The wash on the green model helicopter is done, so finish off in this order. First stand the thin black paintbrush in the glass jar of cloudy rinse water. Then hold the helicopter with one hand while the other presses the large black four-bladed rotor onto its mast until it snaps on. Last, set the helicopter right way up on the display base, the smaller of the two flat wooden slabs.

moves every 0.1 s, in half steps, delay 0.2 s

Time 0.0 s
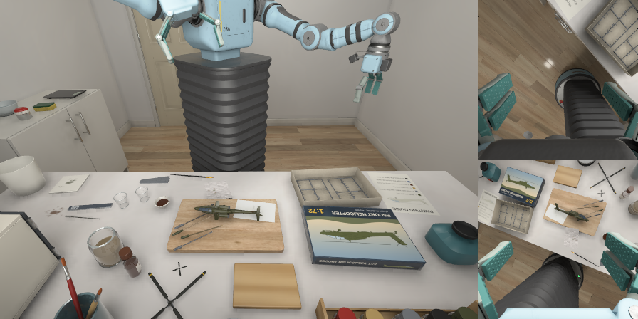C534 R476522400531590469407520468120e398474420 L615568449500600500428500431120e575523491

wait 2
R500502500502504498500
R502506498504512496500
R504510494509520493500
R505514492511528491500
R507518492515534487500
R507524490517542485500
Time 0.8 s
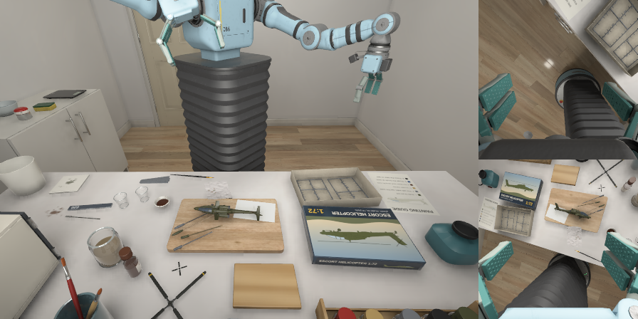C534 R477523399531590470406526480120e399475419 L615568449500600500428500431120e575523491

R507528488521552484500
R505534488523560484500
R507538488525566482500
R507542490528570480500e507550483
R507548490532580478500e505568484
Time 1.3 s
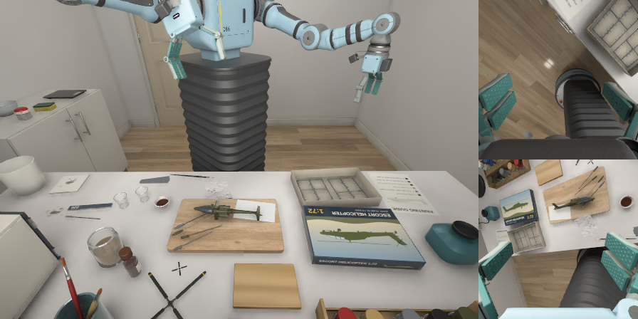C534 R478531396531591473413538530120e401483415 L615568449500600500428500431120e575523491

R505552490534584478500e505562488
R501558490536592479500e507558492
R498562494538596479500
R496566500538602481500
R492570503540608481500
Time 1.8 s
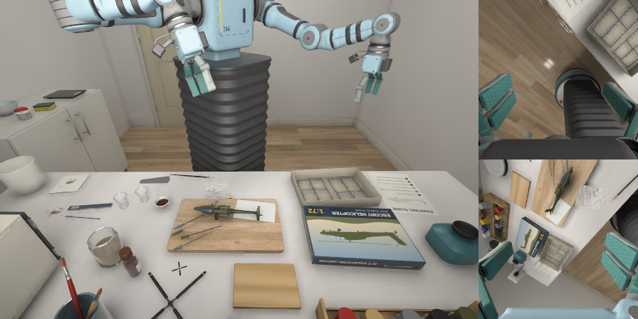C534 R480548393531593479480528594120e403500411 L615569449500600500428500431120e575523491

R490572505539610483500
R485572509539608487500
R481576513537612487500
R477578518537616489500
R474574524535612493500
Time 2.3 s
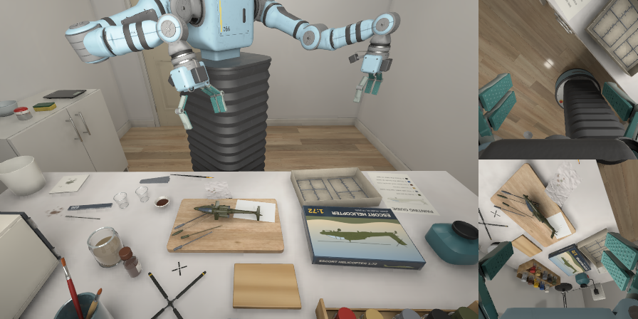C534 R478566394527595483567494574120e403516414 L615569449500600500428500431120e575523491

R472574528533612494500
R470572530530610496500
R467570534528608498500
R465564537524604502500
R463558537520596504500
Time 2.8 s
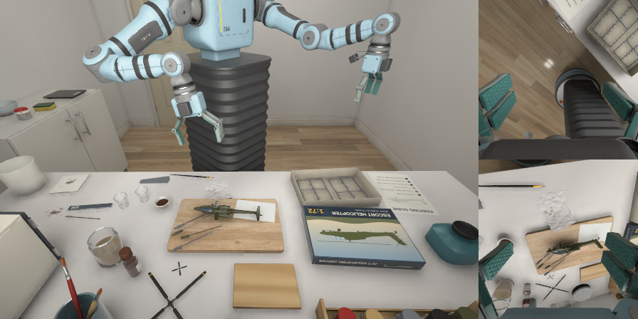C534 R470589402518598490591480464120e402534426 L615569449500600500428500431120e575523491

R465554537518590505500
R467548540516584505500
R467544538514578507500
R469536534512568507500
R473532532510560507500
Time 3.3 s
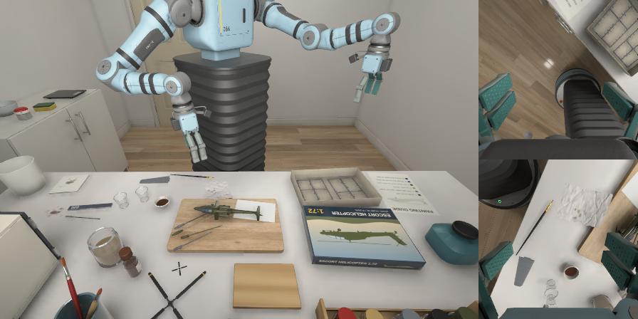C534 R461602411508600495539492408120e401541436 L615569449500600500428500431120e575523491

R476526528506550506500
R480520525506540506500
R485514519504532504500
R489510513502520504500
R495506508502510502500
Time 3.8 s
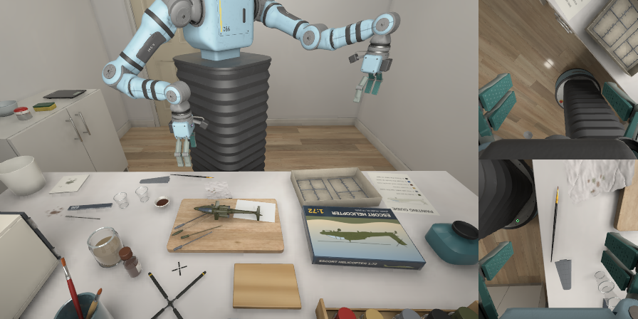C534 R455610419501600500492500400120e400545444 L615568449500600500428500431120e575523491

hold
R500498500500500500500
hold
R500500500
R498504500500500500481
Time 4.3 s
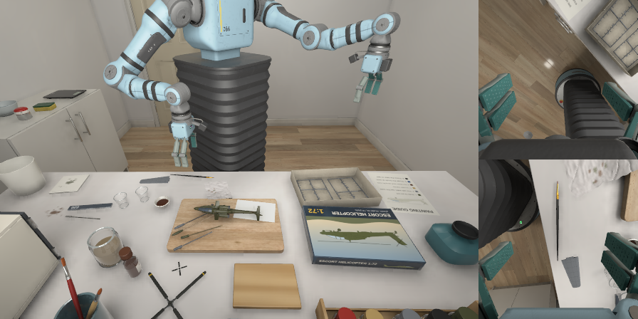C534 R454611420500600500484500401120e400546446 L615569449500600500428500431120e575523491

R494514502
R486528503500498500460
R478542504500498500460
R473550506498498500460
R471552506498500500462
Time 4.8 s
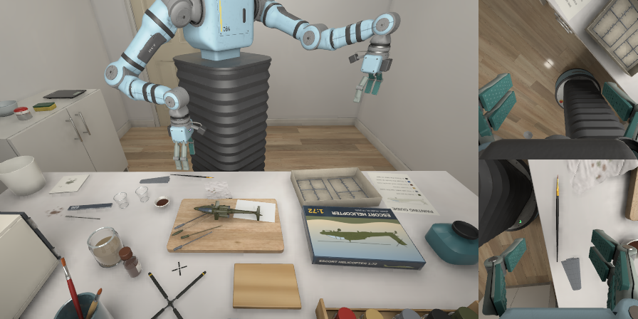C534 R451615421500600500485500401081e399546448 L616569449500600500428500431120e575523491

R473550506500500500466
R482540505
R488532503
R494524502
R498518502
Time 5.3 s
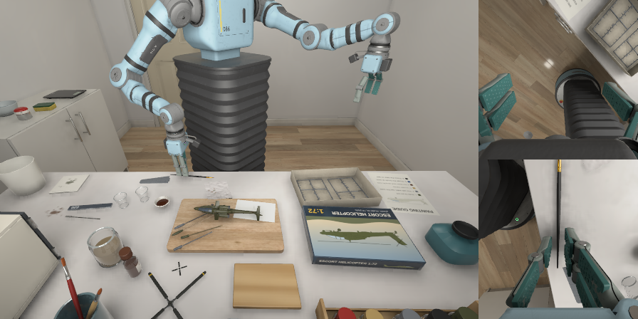C534 R445628422500600501486501401019e400549454 L615568449500600500428500431120e575523491

R500512500
R500510500
hold
hold
R500508500
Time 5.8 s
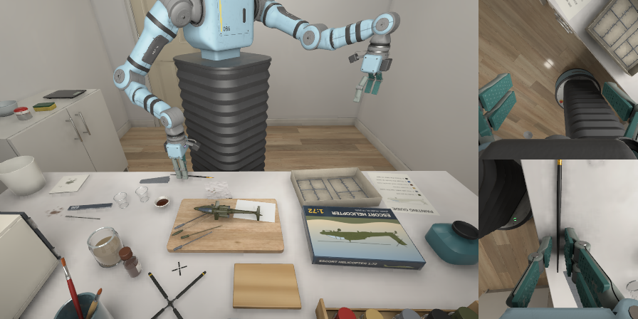C534 R445631422500600500486500401018e401551456 L616568449500600500428500431120e574523491

R500506500500500500491
R500506500500500500491
R500506500500500500491
R500506498500500500489
hold
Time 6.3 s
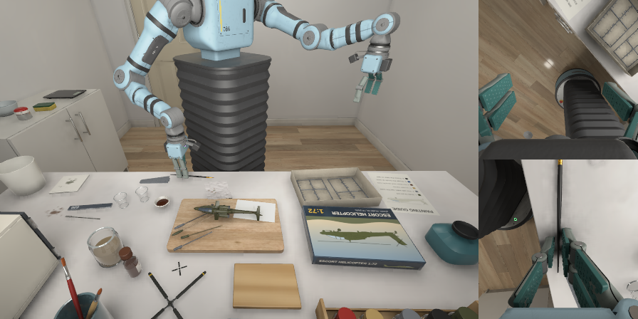C534 R445631422500600500486500401008e401551456 L616569449500600500428500431120e575523491

hold
hold
hold
R500502500
R500492500
R500480500
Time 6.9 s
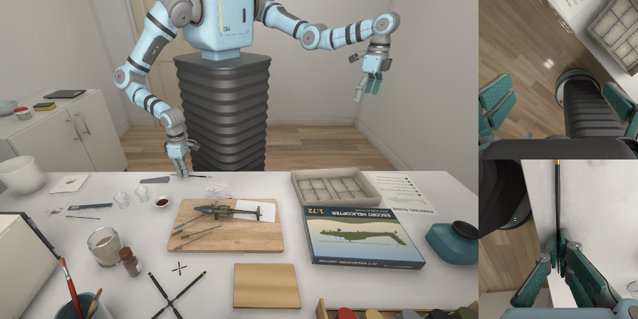C534 R445631422500600500486500401003e401551456 L616568449500600500428500431120e575523491

R500472500
R500472500
R500482502
hold
hold
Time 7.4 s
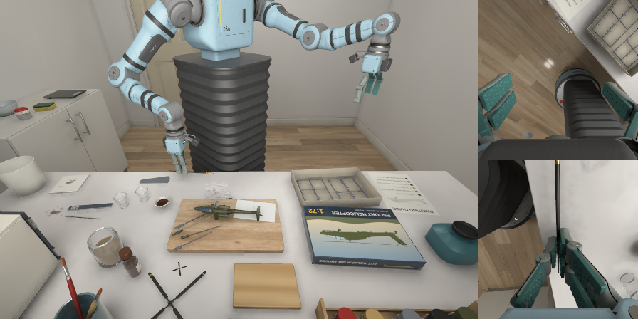C534 R445626422500600500486500401003e398547454 L615568449500600500428500431120e575523491

hold
R498480496
R497460488496496502500
R489450457487490507500
R480446422479484514500
R474446398470480520500
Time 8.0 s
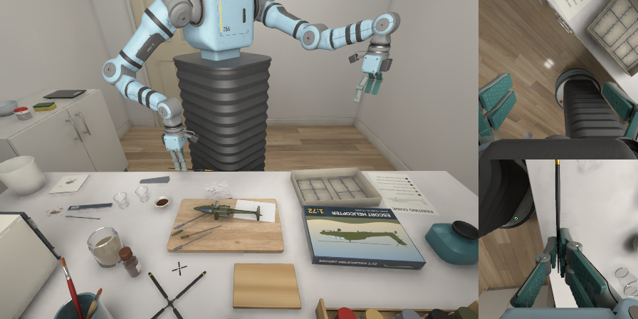C534 R445621421500600498487498401003e396543450 L615568449500600500428500431120e575523491

R470444387466476523500
R467440385466476527500
R466440389468478530500
R462438391470478532500
R460436389469478536500
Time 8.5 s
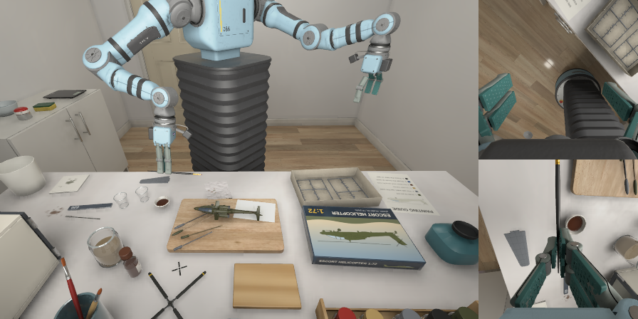C534 R437607395485595473507474404003e395532434 L615569449500600500428500431120e575523491

R458436391469478540500
R456440394471480542500
R454440396472482546500
R455446404476484550500
R455454412478488552500
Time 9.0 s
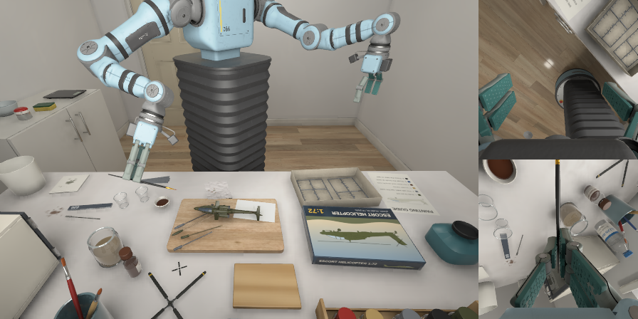C534 R427590366464577447537459417003e398529426 L615569449500600500428500431120e575523491

R456460420480490555500
R457464431484492557500
R461470439488494557500
R469478454490496547500
R478484468493498538500
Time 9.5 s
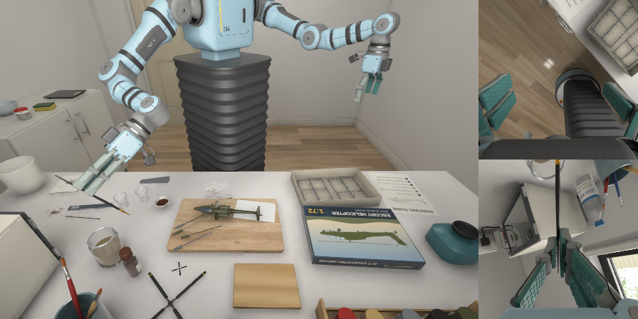C534 R414579343441544432562471427003e409542427 L615568449500600500428500431120e574523491

R489492485496498522500
R496498496
hold
hold
R502512502
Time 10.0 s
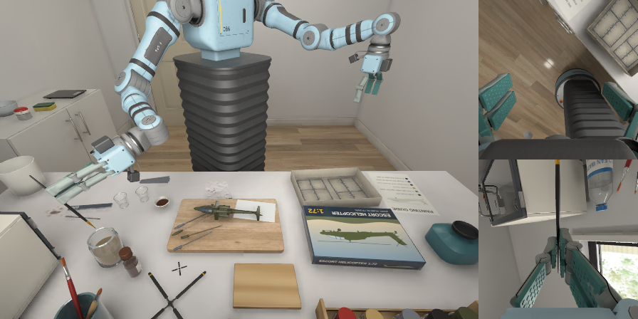C534 R409575335433524429570486430003e417548426 L615569449500600500428500431120e574523491

R504526500
R506540500
R508548503
R508550505
R508550505
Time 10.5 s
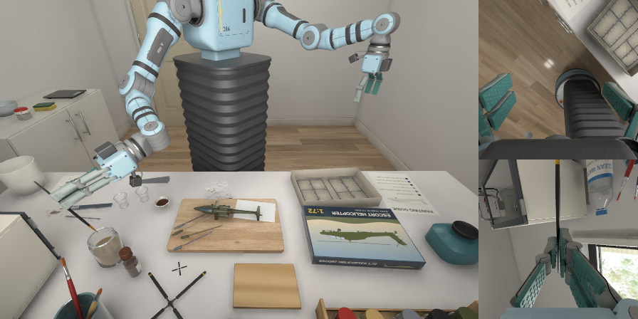C534 R409581335433523430569486429003e421551427 L615568449500600500428500431120e574523491

R508548503
R510546503
R510546505
R510544505
R508536503
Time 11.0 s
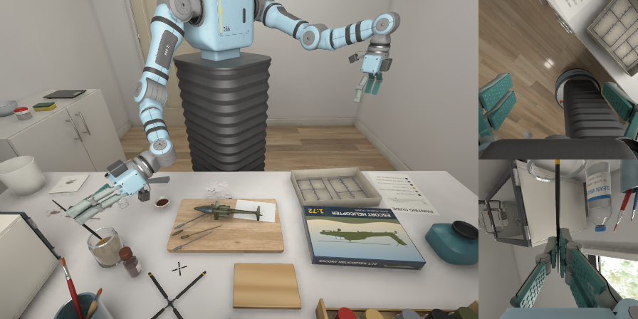C534 R411593335433523429570486430003e430556427 L615568449500600500428500431120e574523491

R508528503502500498524
R504514502
hold
R500500500500500500500
hold
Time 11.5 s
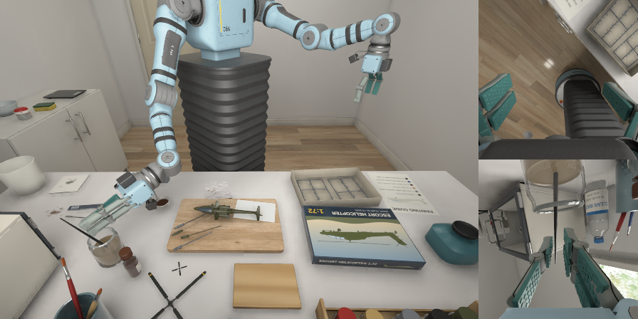C534 R413602336433524430569486429030e438557426 L616569449500600500428500431120e574523491

R500500500
hold
hold
R507490509 L485510487490508505475
R519480519 L470522472481516509460
R528470530 L461528463475520512460
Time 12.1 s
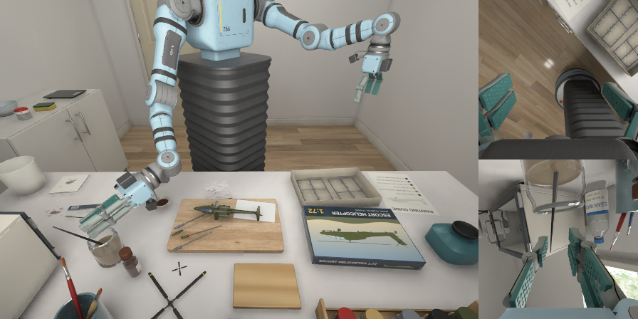C534 R414601337433524430569486429030e437557427 L614569448498600497426497432118e574524492

R533464535500502498500 L455530458471522514460
R534472531501506490500 L453530456467522516460
R536484525500510480505 L447530454465524515477
R539500513500516468500 L445524454463524515500
R540510505501520458506 L443516456461522515500
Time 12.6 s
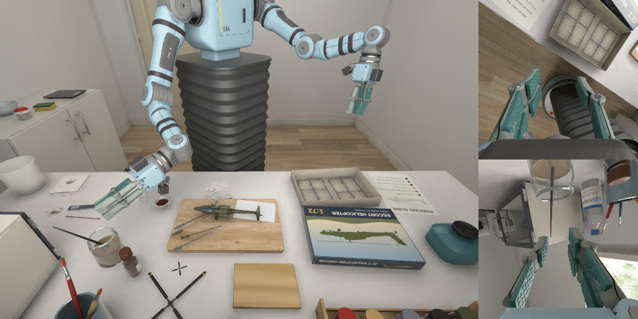C534 R422595344433528431567483428030e432559433 L604576438485596476417474450044e572531494

R546514503504522450500 L441510457459520517500
R552514504506520450500 L443504462459518517500
R562510507508520450500 L444500466457516515500
R569508509510520449500 L444494470457514515500
R577502512512518449500 L448486474457510515500
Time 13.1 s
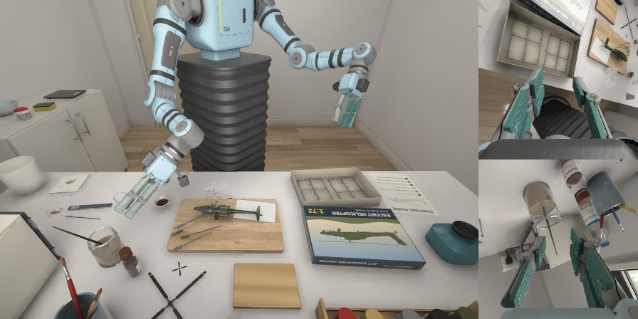C534 R434598346439557444541462417036e436558428 L588580426466579449416450480044e567541498

R583498514514516447500 L450480478455508515500
R591490517516512447500 L453474482455506517500
R597480519518510449500 L457470487455504517500
R602470524522508450500 L461468491453500516500
R604462530524506450500 L464464495455498517500
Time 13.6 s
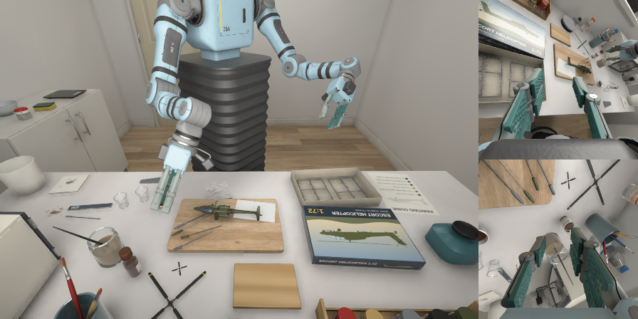C534 R457597349466585460510461409036e441554422 L574575420452548426423437509044e561551505

R606450536526502450500 L472458502455494517500
R601440540528498452500 L479456508457492517500
R597430545529494456500 L485458513459490517500
R589428547529492460500 L489462515463490517500
R573434542525492466500 L493464515467490516500
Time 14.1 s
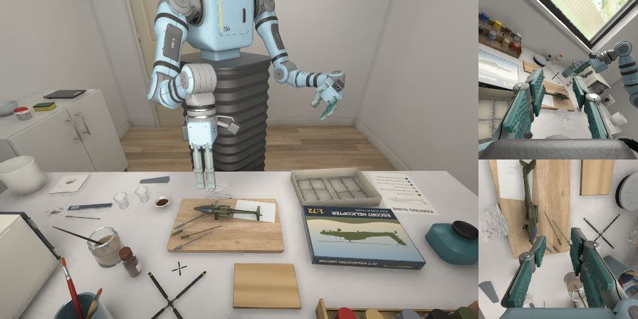C534 R484584358505598481494481402036e445548415 L567564420452508413431435532044e553559513

R552450534518492475500 L495468516471490514500
R529472518511494485500 L497482510
R510490507 L498494504494498504500
hold
R500500500 L500500500
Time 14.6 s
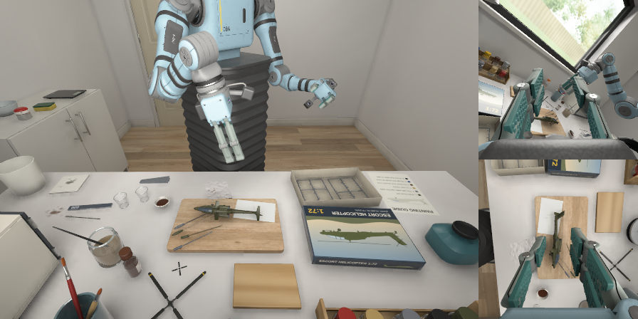C534 R498571367527596497498497400036e449544410 L565557423460484410434437541044e547564518

hold
R500506500e500508500 L500506502e500508500
R500518500e500520500 L500518502e498520500
R500530502e500532500 L500532500e500534500
R500542500e500542500 L500542498e500542500
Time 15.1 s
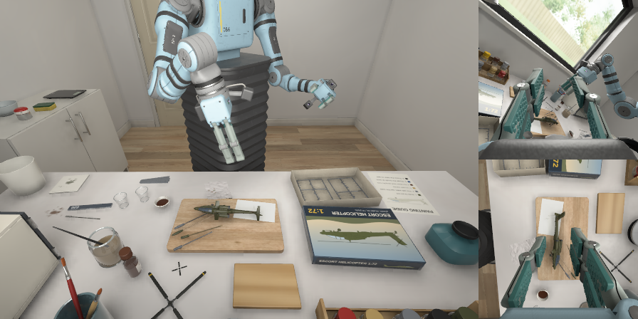C534 R498573367528596497498498400036e449544410 L565558423460483410435436541044e547564518

R500552500e500548502 L500552500e500546500
R500552500e500548502 L502552500e500544500
R500548500e500546502 L502548500e500544500
R500542500e500544500 L500542500e498544500
R500540500e500542500 L500542502e498544502
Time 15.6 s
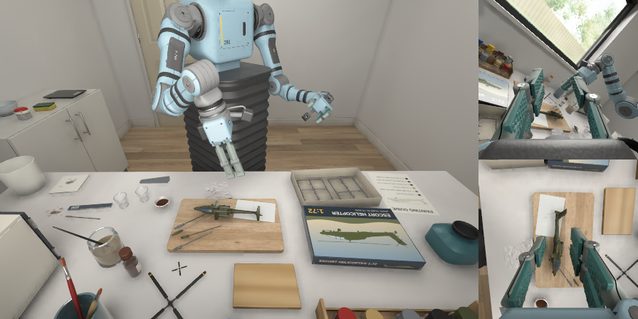C534 R498587367528596497498498400036e448557411 L565572423460483410435436541044e547577518

R500538500e500540500 L500540500e498542502
R500542500e500542500 L500540500e498542500
R500540500e500542500 L500538500e498542500
R500542500e500542500 L500542500e498542500
R500542502e500542500 L500544500e500542500
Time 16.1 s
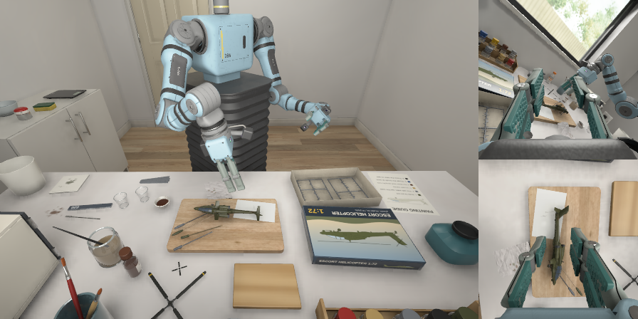C534 R498597367528596497498498400036e448566411 L565582423460483410435436541044e547586518

R500538502e500540500 L500540500e498542500
R500538500e500542500 L500540502e498542502
R500538500e500540498 L500538502e498542502
R500532500e502538498 L500532500e498542500
R500520500e502528496 L500520500e498532500
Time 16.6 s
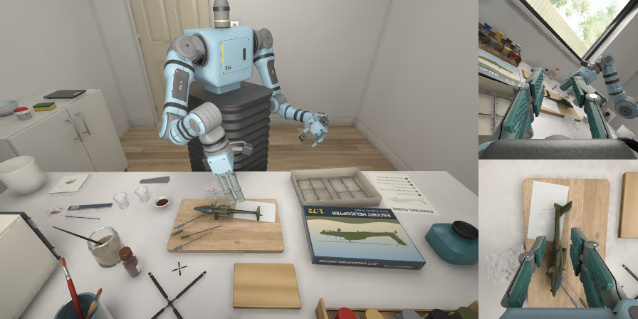C534 R498609367528596497498498400036e448580411 L565595423460483410435436541044e547600518

hold
hold
hold
hold
hold
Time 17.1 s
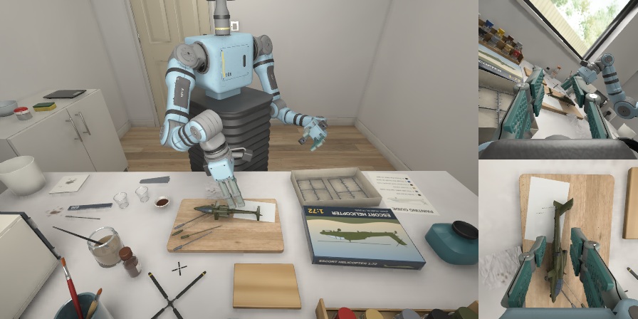C534 R498611367528596497498498400036e449583410 L565597423460483410435436541044e547604518

R506518500502500506496
R512536501501500510491
R514546503501500512500
R514546501499500512500
R510538501499500508500
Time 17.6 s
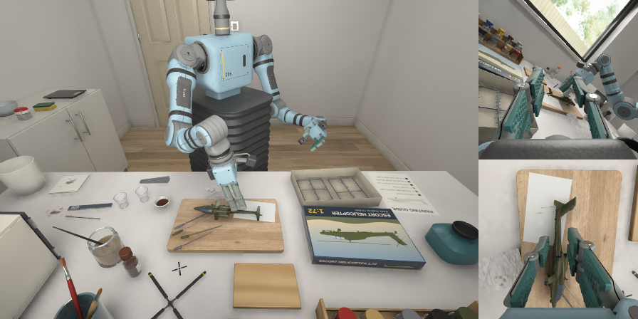C534 R500616367523597498498499400027e452584411 L565597423460483410435436541044e547604518

R506530500
R504524500
R504518498498500502497 L500500500
R502512500
hold
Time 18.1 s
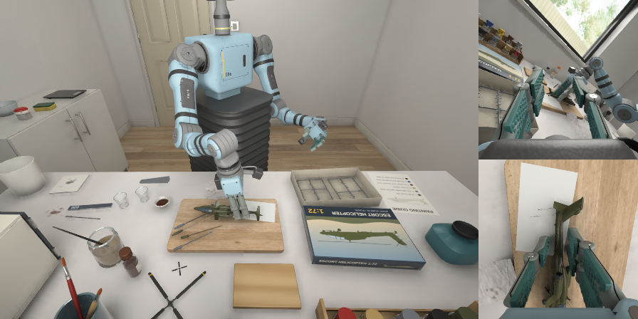C534 R502625367519598499498499400027e458587414 L565597423460483410435436541044e547604518

hold
R500500500500500498486
hold
hold
hold
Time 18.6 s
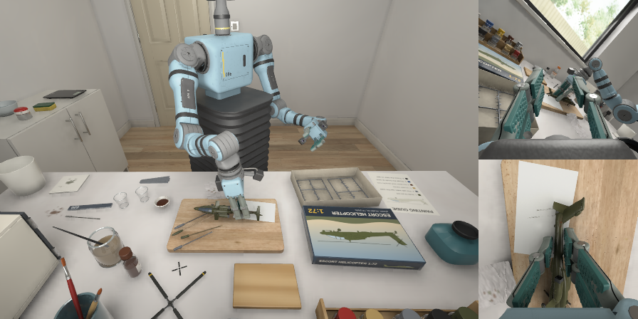C534 R502626367519598498498499400012e458588414 L565597423460483410435436541044e547604518

R500498500
R500486500500500500497
R500474500
R500470500
R500472500
R500484500
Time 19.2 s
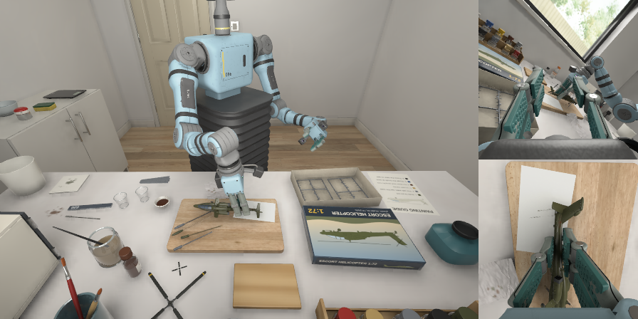C534 R502622367519598498498498400012e458586413 L565597423460483410435436541044e547604518

hold
hold
R500484502
R506468502 L498500498
R527462510501500492500
R555462518501498482500 L498498498
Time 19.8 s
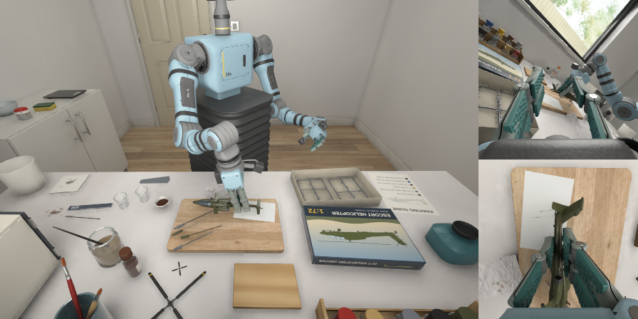C534 R502618367519598498498499400012e458585412 L565597423460483410435436541044e547604518

R580464528502496474500 L500498498
R594468535502496470500 L500500496
R595468537502496468500
R593464541505496466500 L498500498
R591460545507496466500 L498500498500498500500
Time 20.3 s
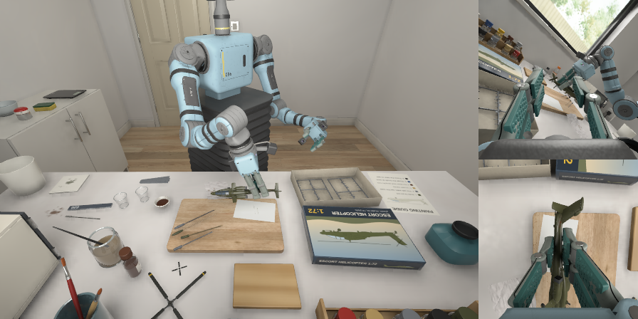C534 R518609372535594499500499400012e465585413 L565597422460483410435437541044e547604517

R591458547509498465500 L498498498
R589458549509498465500 L498498498
R584456553511498465500
R582452556513498463500 L498500498
R578450556513496463500 L498500498
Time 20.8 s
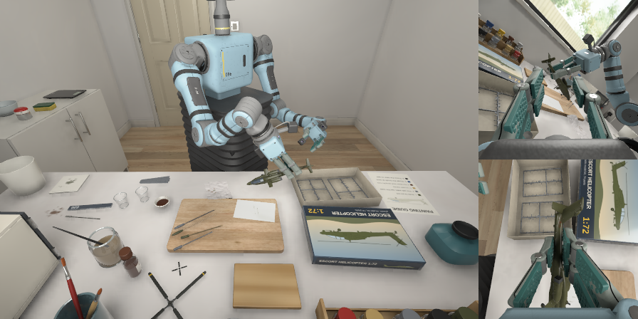C534 R543598384561579505503504400012e474586418 L565597421460483410434436541044e546604517

R572448558515496463500 L498498496
R564450555515498465500
R551456548514498471500 L500500498
R537466537512498477500 L498500498
R519482519
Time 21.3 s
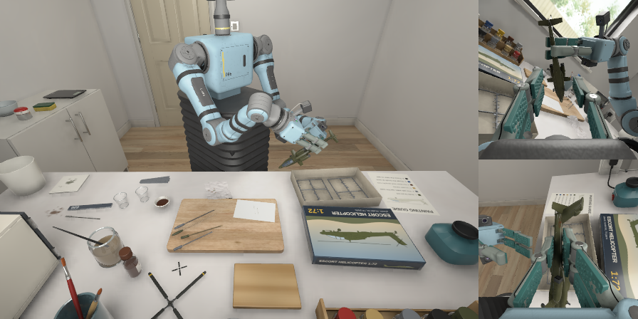C534 R565584400584553516509515402012e483589427 L564597420460483410434437541044e546604516

R506494506502500494500
hold
hold
L497498490
L492496477500500502496
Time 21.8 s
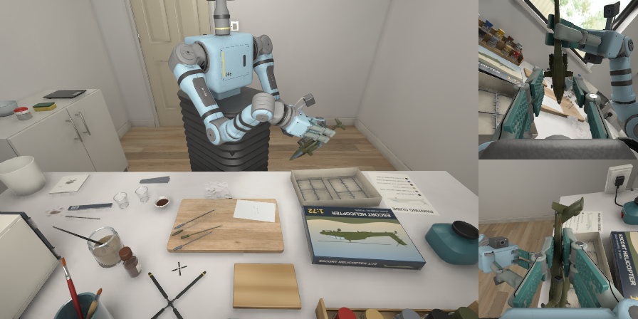C534 R568581404587545518511518402012e484590428 L564597420460483410434436541044e546604516

L486492467
L485490461500502502496
L486492467502502502500
L490494475
L493496483
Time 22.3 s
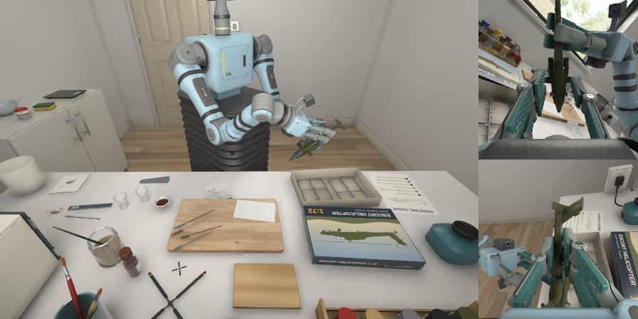C534 R568581403588545518511518402012e484590428 L562595413460482410436436542038e545601510

L495498490
L498498494
hold
L500500500
L500500502500498500485
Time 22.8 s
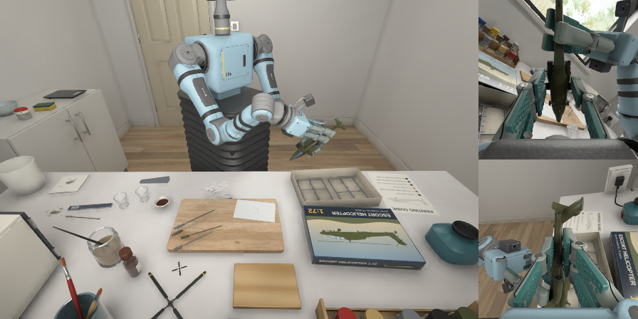C534 R568581403588545518511518402012e484590428 L560594409460482410436435541038e545600507

hold
hold
hold
hold
hold
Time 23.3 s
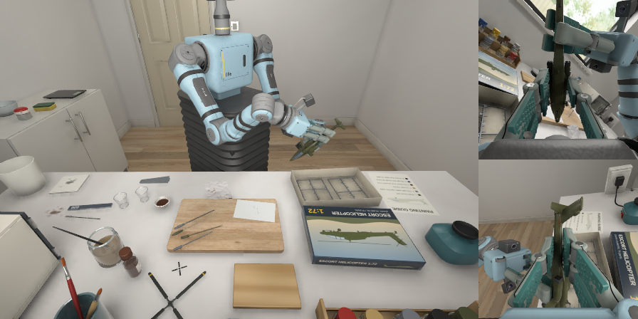C534 R568581403587545518511518402012e484590428 L560594409461483410436435541026e544600507

R500500500500500500522
hold
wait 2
L498500500
hold
R492496499
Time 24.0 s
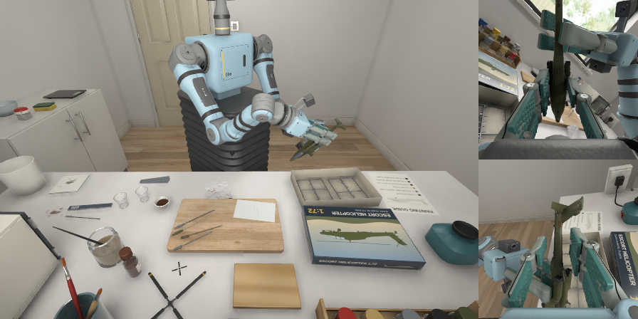C534 R568581403587545518511518402034e484590428 L560594409461483410436435541026e544600507

R480488496
R464482493
R453478490
R448486474502504502533
R451508454502508504500
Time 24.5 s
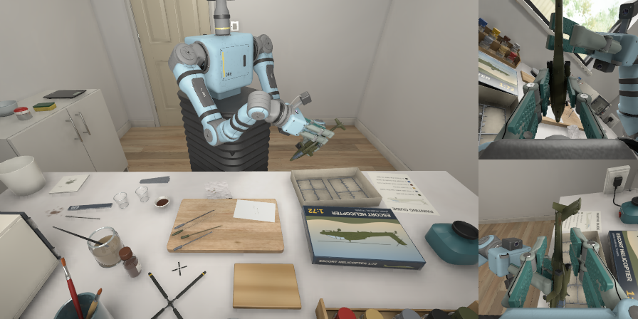C534 R564579403588545518510518402034e481590426 L560594409461482410436435541026e544600507

R457532433504514506540
R460552417503522508540
R457562406503526510540
R451564404503528512526
R445560406501528512500
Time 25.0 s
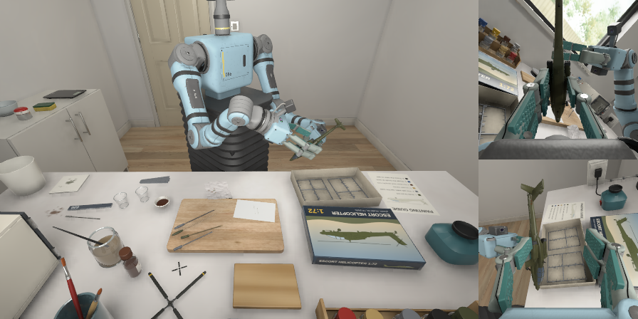C534 R551583389587549510499521402086e468590419 L560594409461483410436435541026e544600507

R441558411499528512500
R434556413497528512500
R428556414497528512500
R424550418495528512500
R418548420495528514500
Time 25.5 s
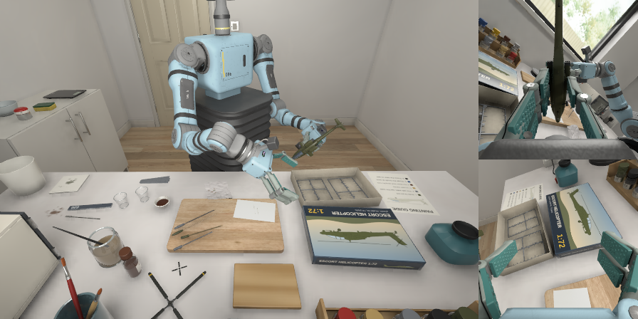C534 R536599364582557490474521406112e455588414 L560594409461483410436435541026e544600507

R416544423495526514500
R409540425493526514500
R405536429493526514500
R401532430493526514500
R401528436491526513500
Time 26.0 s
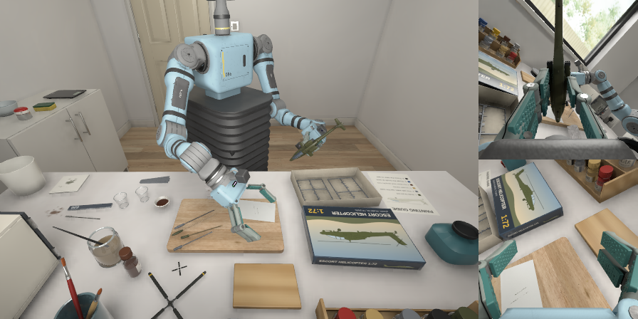C534 R514611343571564471452514414112e444584411 L560594409461483410436435541026e544600507

R394524438491526515500
R390520441491524515500
R390516445489524515500
R399512452491522513500
R417508462493518512500
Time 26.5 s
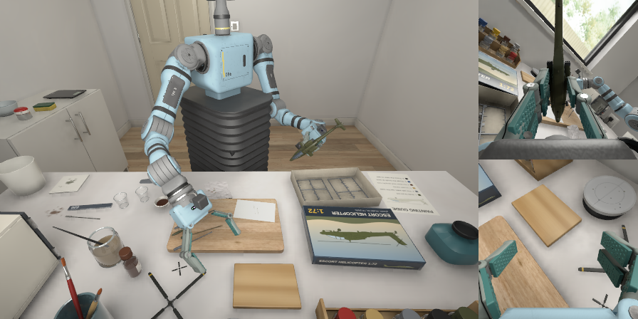C534 R486618326554569453433502426112e434580410 L560594409461483410436435541026e544600507

R448504476495512510500
R477502488
R494500498498502502500
hold
hold
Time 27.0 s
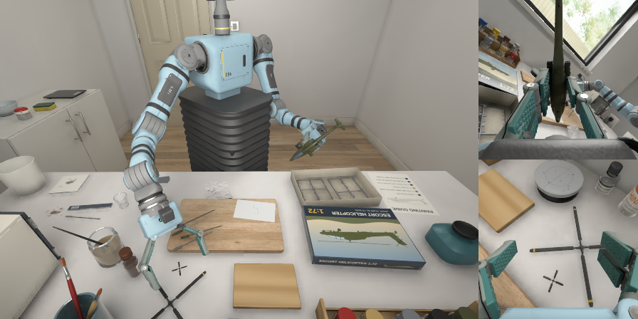C534 R468620318542571443424493435112e429577409 L560594409461483410436435541026e544600507

R504514494
R509528491
R511538487
R511540487500498500500
R507534492
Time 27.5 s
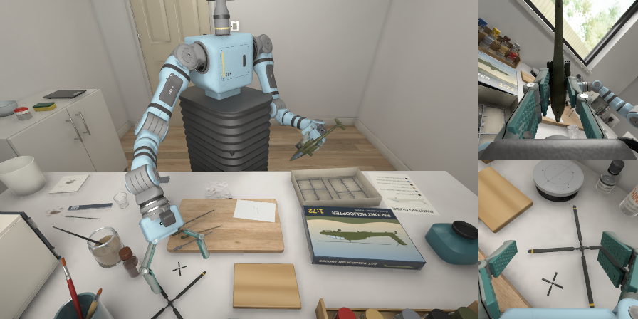C534 R469623317542570443424492435112e432577408 L560594409461483410436435541026e544600507

R502528498
R500520500
R502514500
R502508500
hold
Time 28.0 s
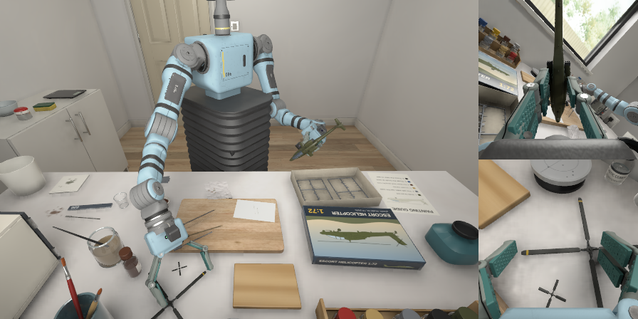C534 R471631315543570443425493434112e440576405 L560594409461483410436435541026e544600507

hold
R500500500500500502495
hold
hold
hold
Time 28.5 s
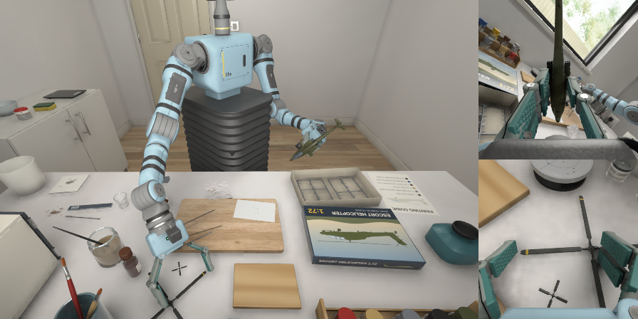C534 R471632315543571443425492434109e441576405 L560594409461482410436435541026e544600507

hold
hold
R498504500500500500494
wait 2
R502504500 L500500498
R502502500
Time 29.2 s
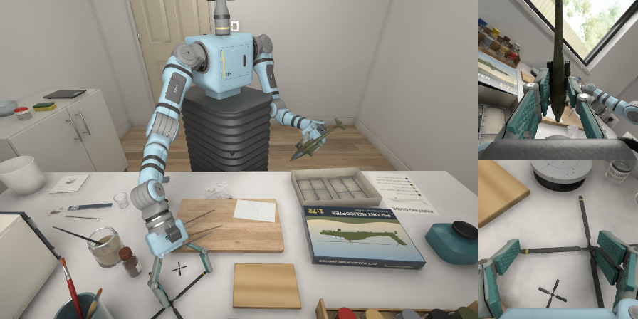C534 R470632315543570443425492434104e441576405 L560594409461482410436435541026e544600507

R502492500
R502478500
R500468500
R500468502
R500478500
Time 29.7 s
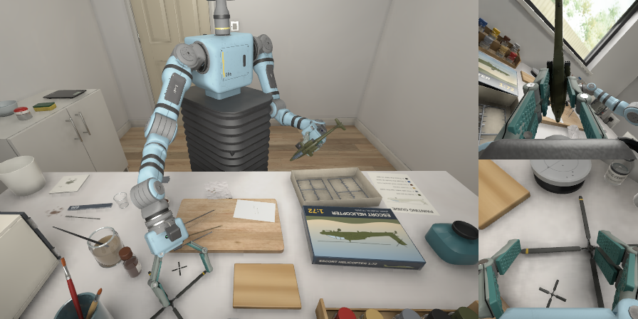C534 R471629315542571443425492434104e438576406 L560594409461483410436435541026e544600507

hold
hold
hold
R502478502 L502500504500500504500
R510454507500500498500 L504498506499500510500
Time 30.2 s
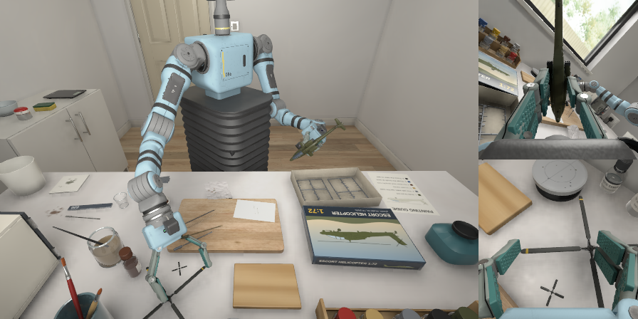C534 R471625315542571443425492434104e437576406 L560594409461483410436435541026e544600507

R537446521507494490500 L505498508499500516500
R566450535515490483500 L507498511499500518500
R589452547520486477500 L509500511499500518500
R598454554522484476500 L509500511498500520500
R600454558522482474500 L507500511498500522500
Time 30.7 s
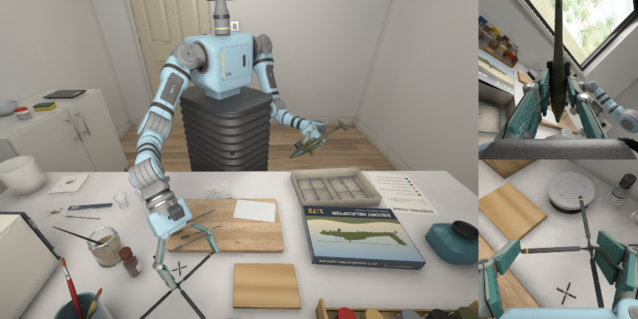C534 R478615319549570448427500432104e435576406 L561594410463478410443429541026e544601508

R598452562522482474500 L507498511498500520500
R597450566524480476500 L507498511498498520500
R595450567524478476500 L509498511498498522500
R593450571522478476500 L509498511498500522500
R589450573522478476500 L507498511498500520500
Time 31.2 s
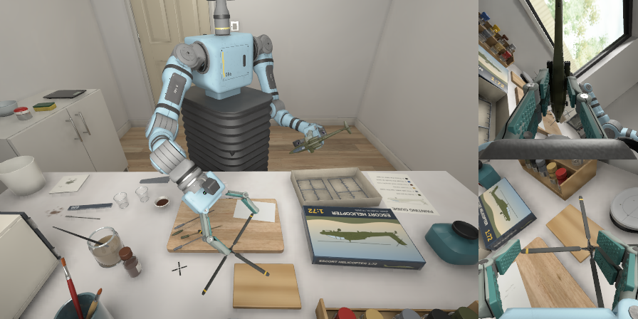C534 R504603334569566470440529425104e442576406 L563594413468471410457420542026e543602510

R588450577522476474500 L507498511498500520500
R584452581522474476500 L507498511498500522500
R580452584522472476500 L507500513498498522500
R577454590522470476500 L509498513498498520500
R571458592522468476500 L507498511498500520500
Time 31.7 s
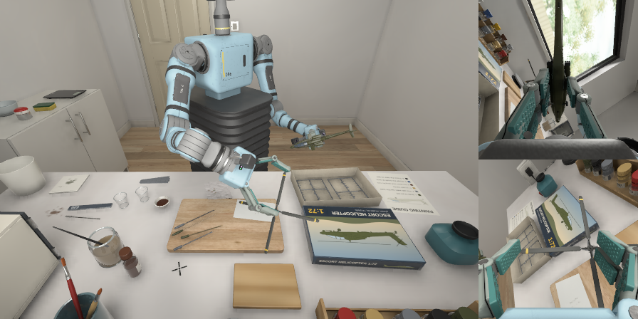C534 R530589355587550501468557424104e454578406 L566594416475463410476413542026e541604513

R567460595522466476500 L507498509498500520500
R559464597522466476500 L505498508499500516500
R551468598520466475500 L504500506499500512500
R543472598518464475500 L502500504
R535476597516462477500
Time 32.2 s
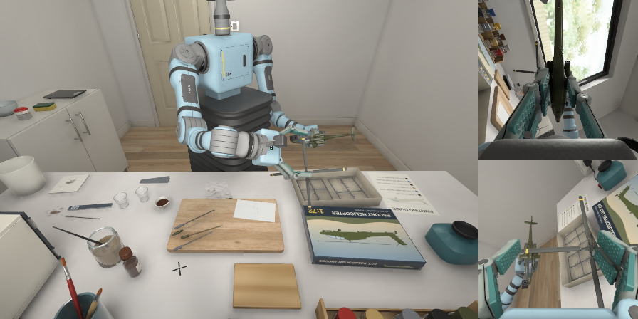C534 R546580377590530530499573431104e464580409 L567593419482460410489410543026e539605515

R526484586513468481500
R518490576511474485500
R514500559507484490500
R509508545504492494500
R506510533502496498500
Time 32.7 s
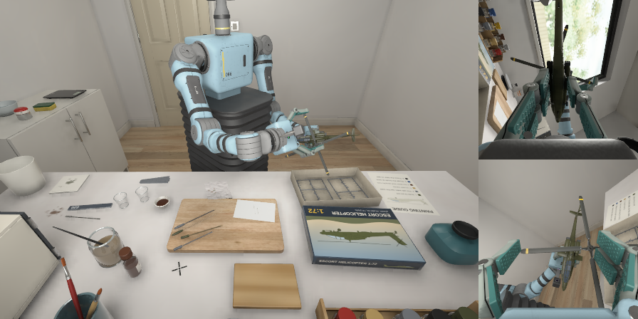C534 R555575401581508558530578446104e474583415 L568593419483459410492410543026e539605515

R502510524
R501506514
hold
hold
R500500500
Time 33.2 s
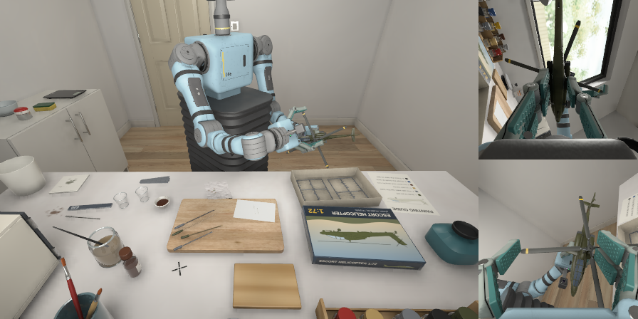C534 R557577409579506560534579448104e475588420 L568593419483459410492410543026e539605515

R500500502
R500500506498498500500
R497500510498498502500
R499502510
R499502508
hold
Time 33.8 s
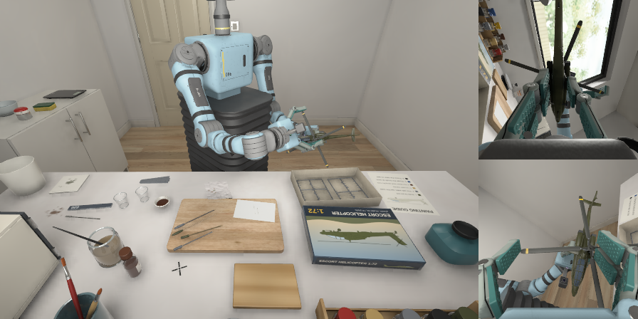C534 R557577410579507561534578448104e475588420 L568593419483459410492410543026e539605515

R500500502
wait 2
R500500502
R502500504498500500500
R502500504
R502500504
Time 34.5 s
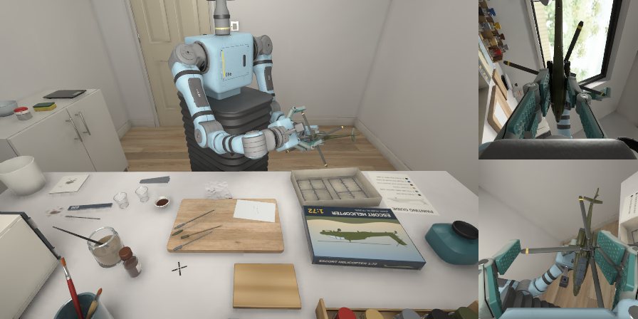C534 R557578411579507561534578448104e475589421 L568593419483459410492410543026e539605515

R502502506
R500502506
R500502506
R500502504
hold
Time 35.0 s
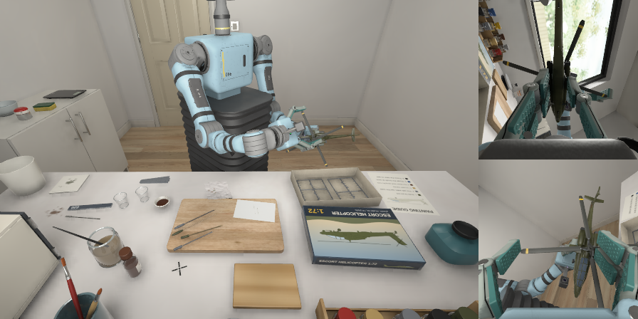C534 R557578412579507561534578447104e475589422 L568593419483459410492410543026e539605515

R502500502
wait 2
L500498498500500500510
hold
R500500502 L500498500500500500504
hold
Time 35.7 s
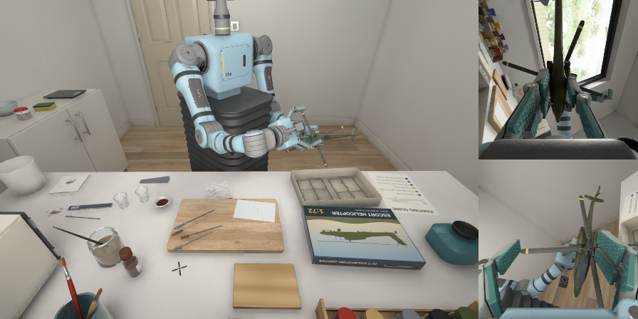C534 R557578413579508561534578447104e475590422 L568593419483459410492410543031e539605515

L500500500
R500498498
hold
R498498498
R498498496
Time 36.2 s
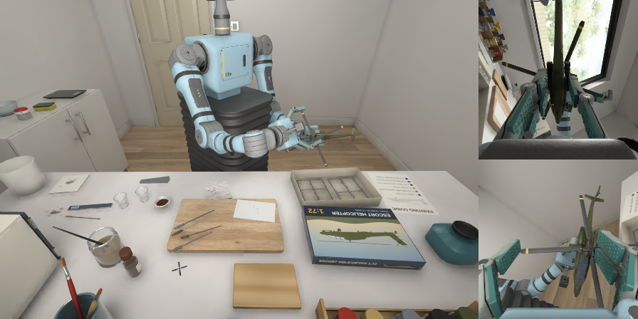C534 R557578413579507561534578447104e475590422 L568593419483459410492410543031e539605515

R498496494
R498496494
hold
hold
hold
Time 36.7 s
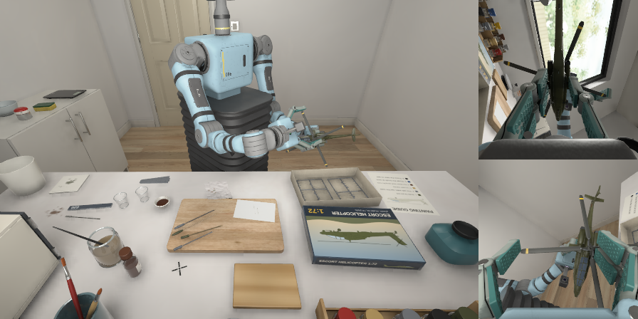C534 R557577411579507561534578447104e475589421 L568593419483459410492410543031e539605515

L498500500500500500509
hold
hold
hold
R498498496 L501502508
R497494486 L504508520
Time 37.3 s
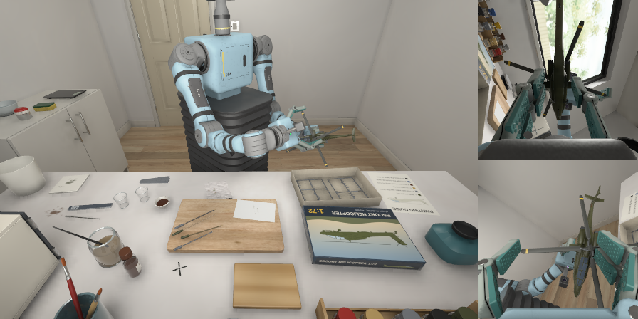C534 R557577411579507561534578447104e475589421 L568593419483459410492410543040e539605515

R494500469494504502500 L507514535500500500505
R490514449488510505500 L509520545
R485528435479516508500 L507520545500500500506
R482540426473520510500 L505518538
R478546424471522512500 L504510524498500500500
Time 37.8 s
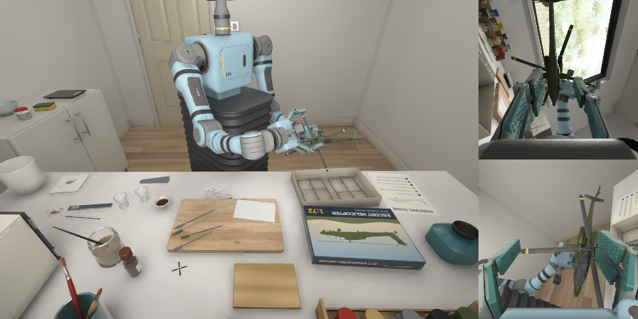C534 R555579403581513557529575441104e473585416 L569597427483459410492410542046e539607523

R472546420469522512500
R466544417469520514500 L500500502
R462542417469520516500 L500500500
R458540419469520516500
R452538418467518516500
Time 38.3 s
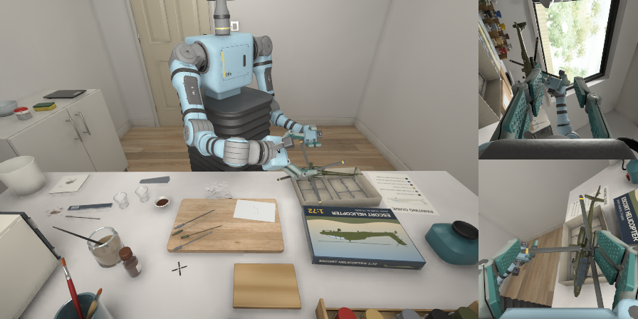C534 R549590384587533538511560421104e467583412 L570599431483459410492410543046e540608525

R448532420469516518500
R442530419469516518500
R436528419468516520500
R434526421468514520500
R428522422468514522500
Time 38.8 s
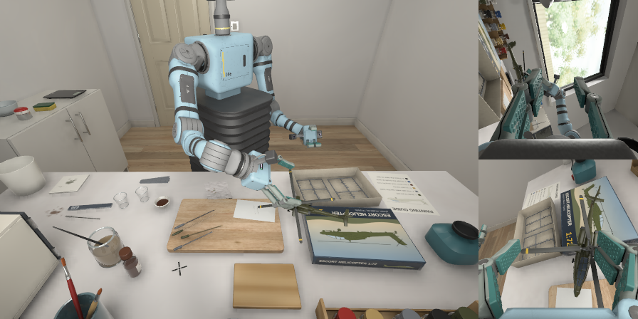C534 R535599362584552512491536407104e459579408 L570599431483459410492410543046e540608525

R424518424468514522500
R423516428470512524500
R425514432472510524500
R440518447477508518500
R462528467485506511500
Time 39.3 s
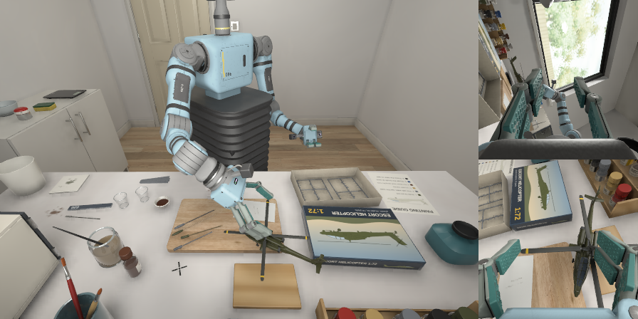C534 R516605342573567487476506403104e451576404 L570599431483459410492410543046e540608525

R483530485494504506500
R494528496
R500520500498500502500
hold
hold
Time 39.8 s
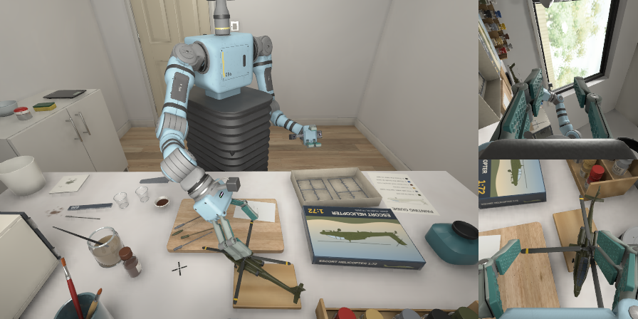C534 R506611334566572476473493404104e449575404 L570599431483459410492410543046e540608525

hold
hold
R498506500
R498514498
R498518498502498500500
R498518500
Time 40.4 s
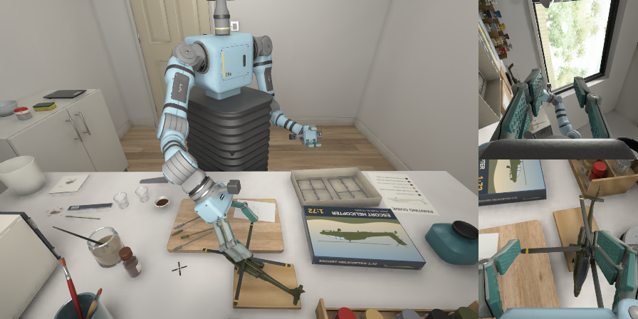C534 R506613334565572476473492404104e449576404 L570599431483459410492410543046e540608525

R500514500
R500512500
R500508500
R500506500500500500508
hold
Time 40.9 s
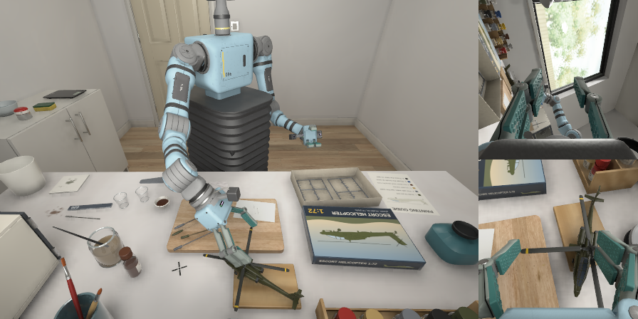C534 R506617333565572477474493404104e451575404 L570599431483459410492410543046e540608525

hold
hold
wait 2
R500490502
R498476502
R494458502
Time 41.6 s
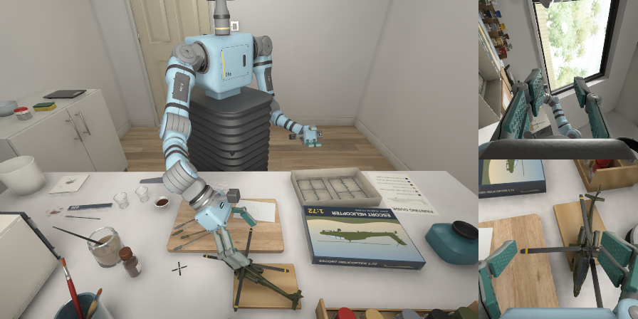C534 R506618333565572477474493404112e451575404 L570599431483459410492410543046e540608525

R488440503
R477418508
R471406512
R471414510
R477436506
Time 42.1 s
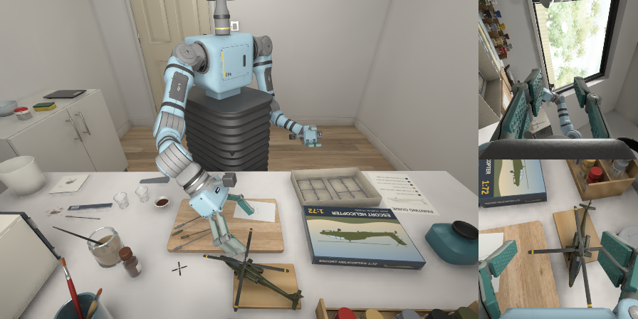C534 R503605334565572477473493404112e446574404 L570599431483459410492410543046e540608525

R490466503
R498490502
hold
hold
hold
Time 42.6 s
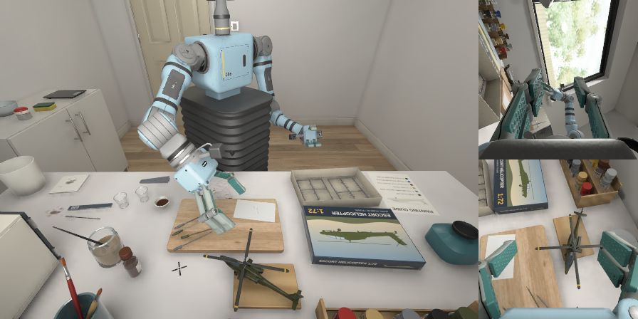C534 R499591336565572477474493404112e440570402 L570599431483459410492410543046e540608525

hold
hold
hold
hold
hold
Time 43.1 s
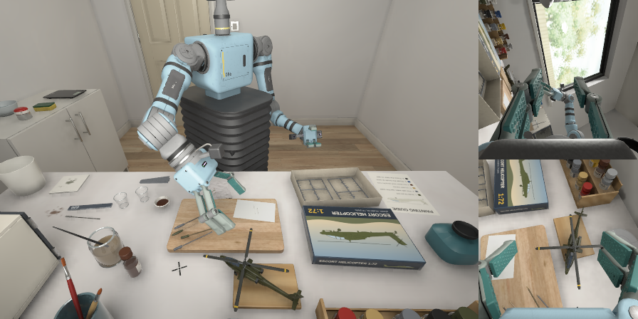C534 R499591336565572477474493404112e440570402 L570599431483459410492410543046e540608525

hold
hold
hold
hold
hold
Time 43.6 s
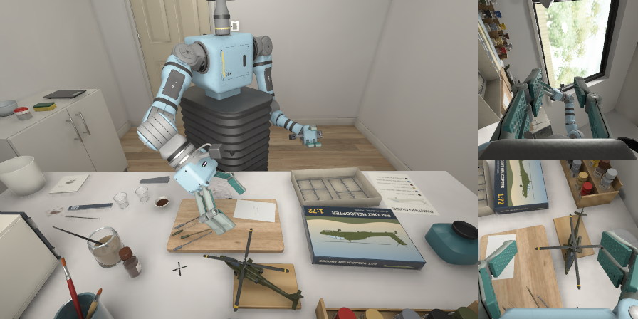C534 R499591336565572477474493404112e440570402 L570599431483459410492410543046e540608525

done
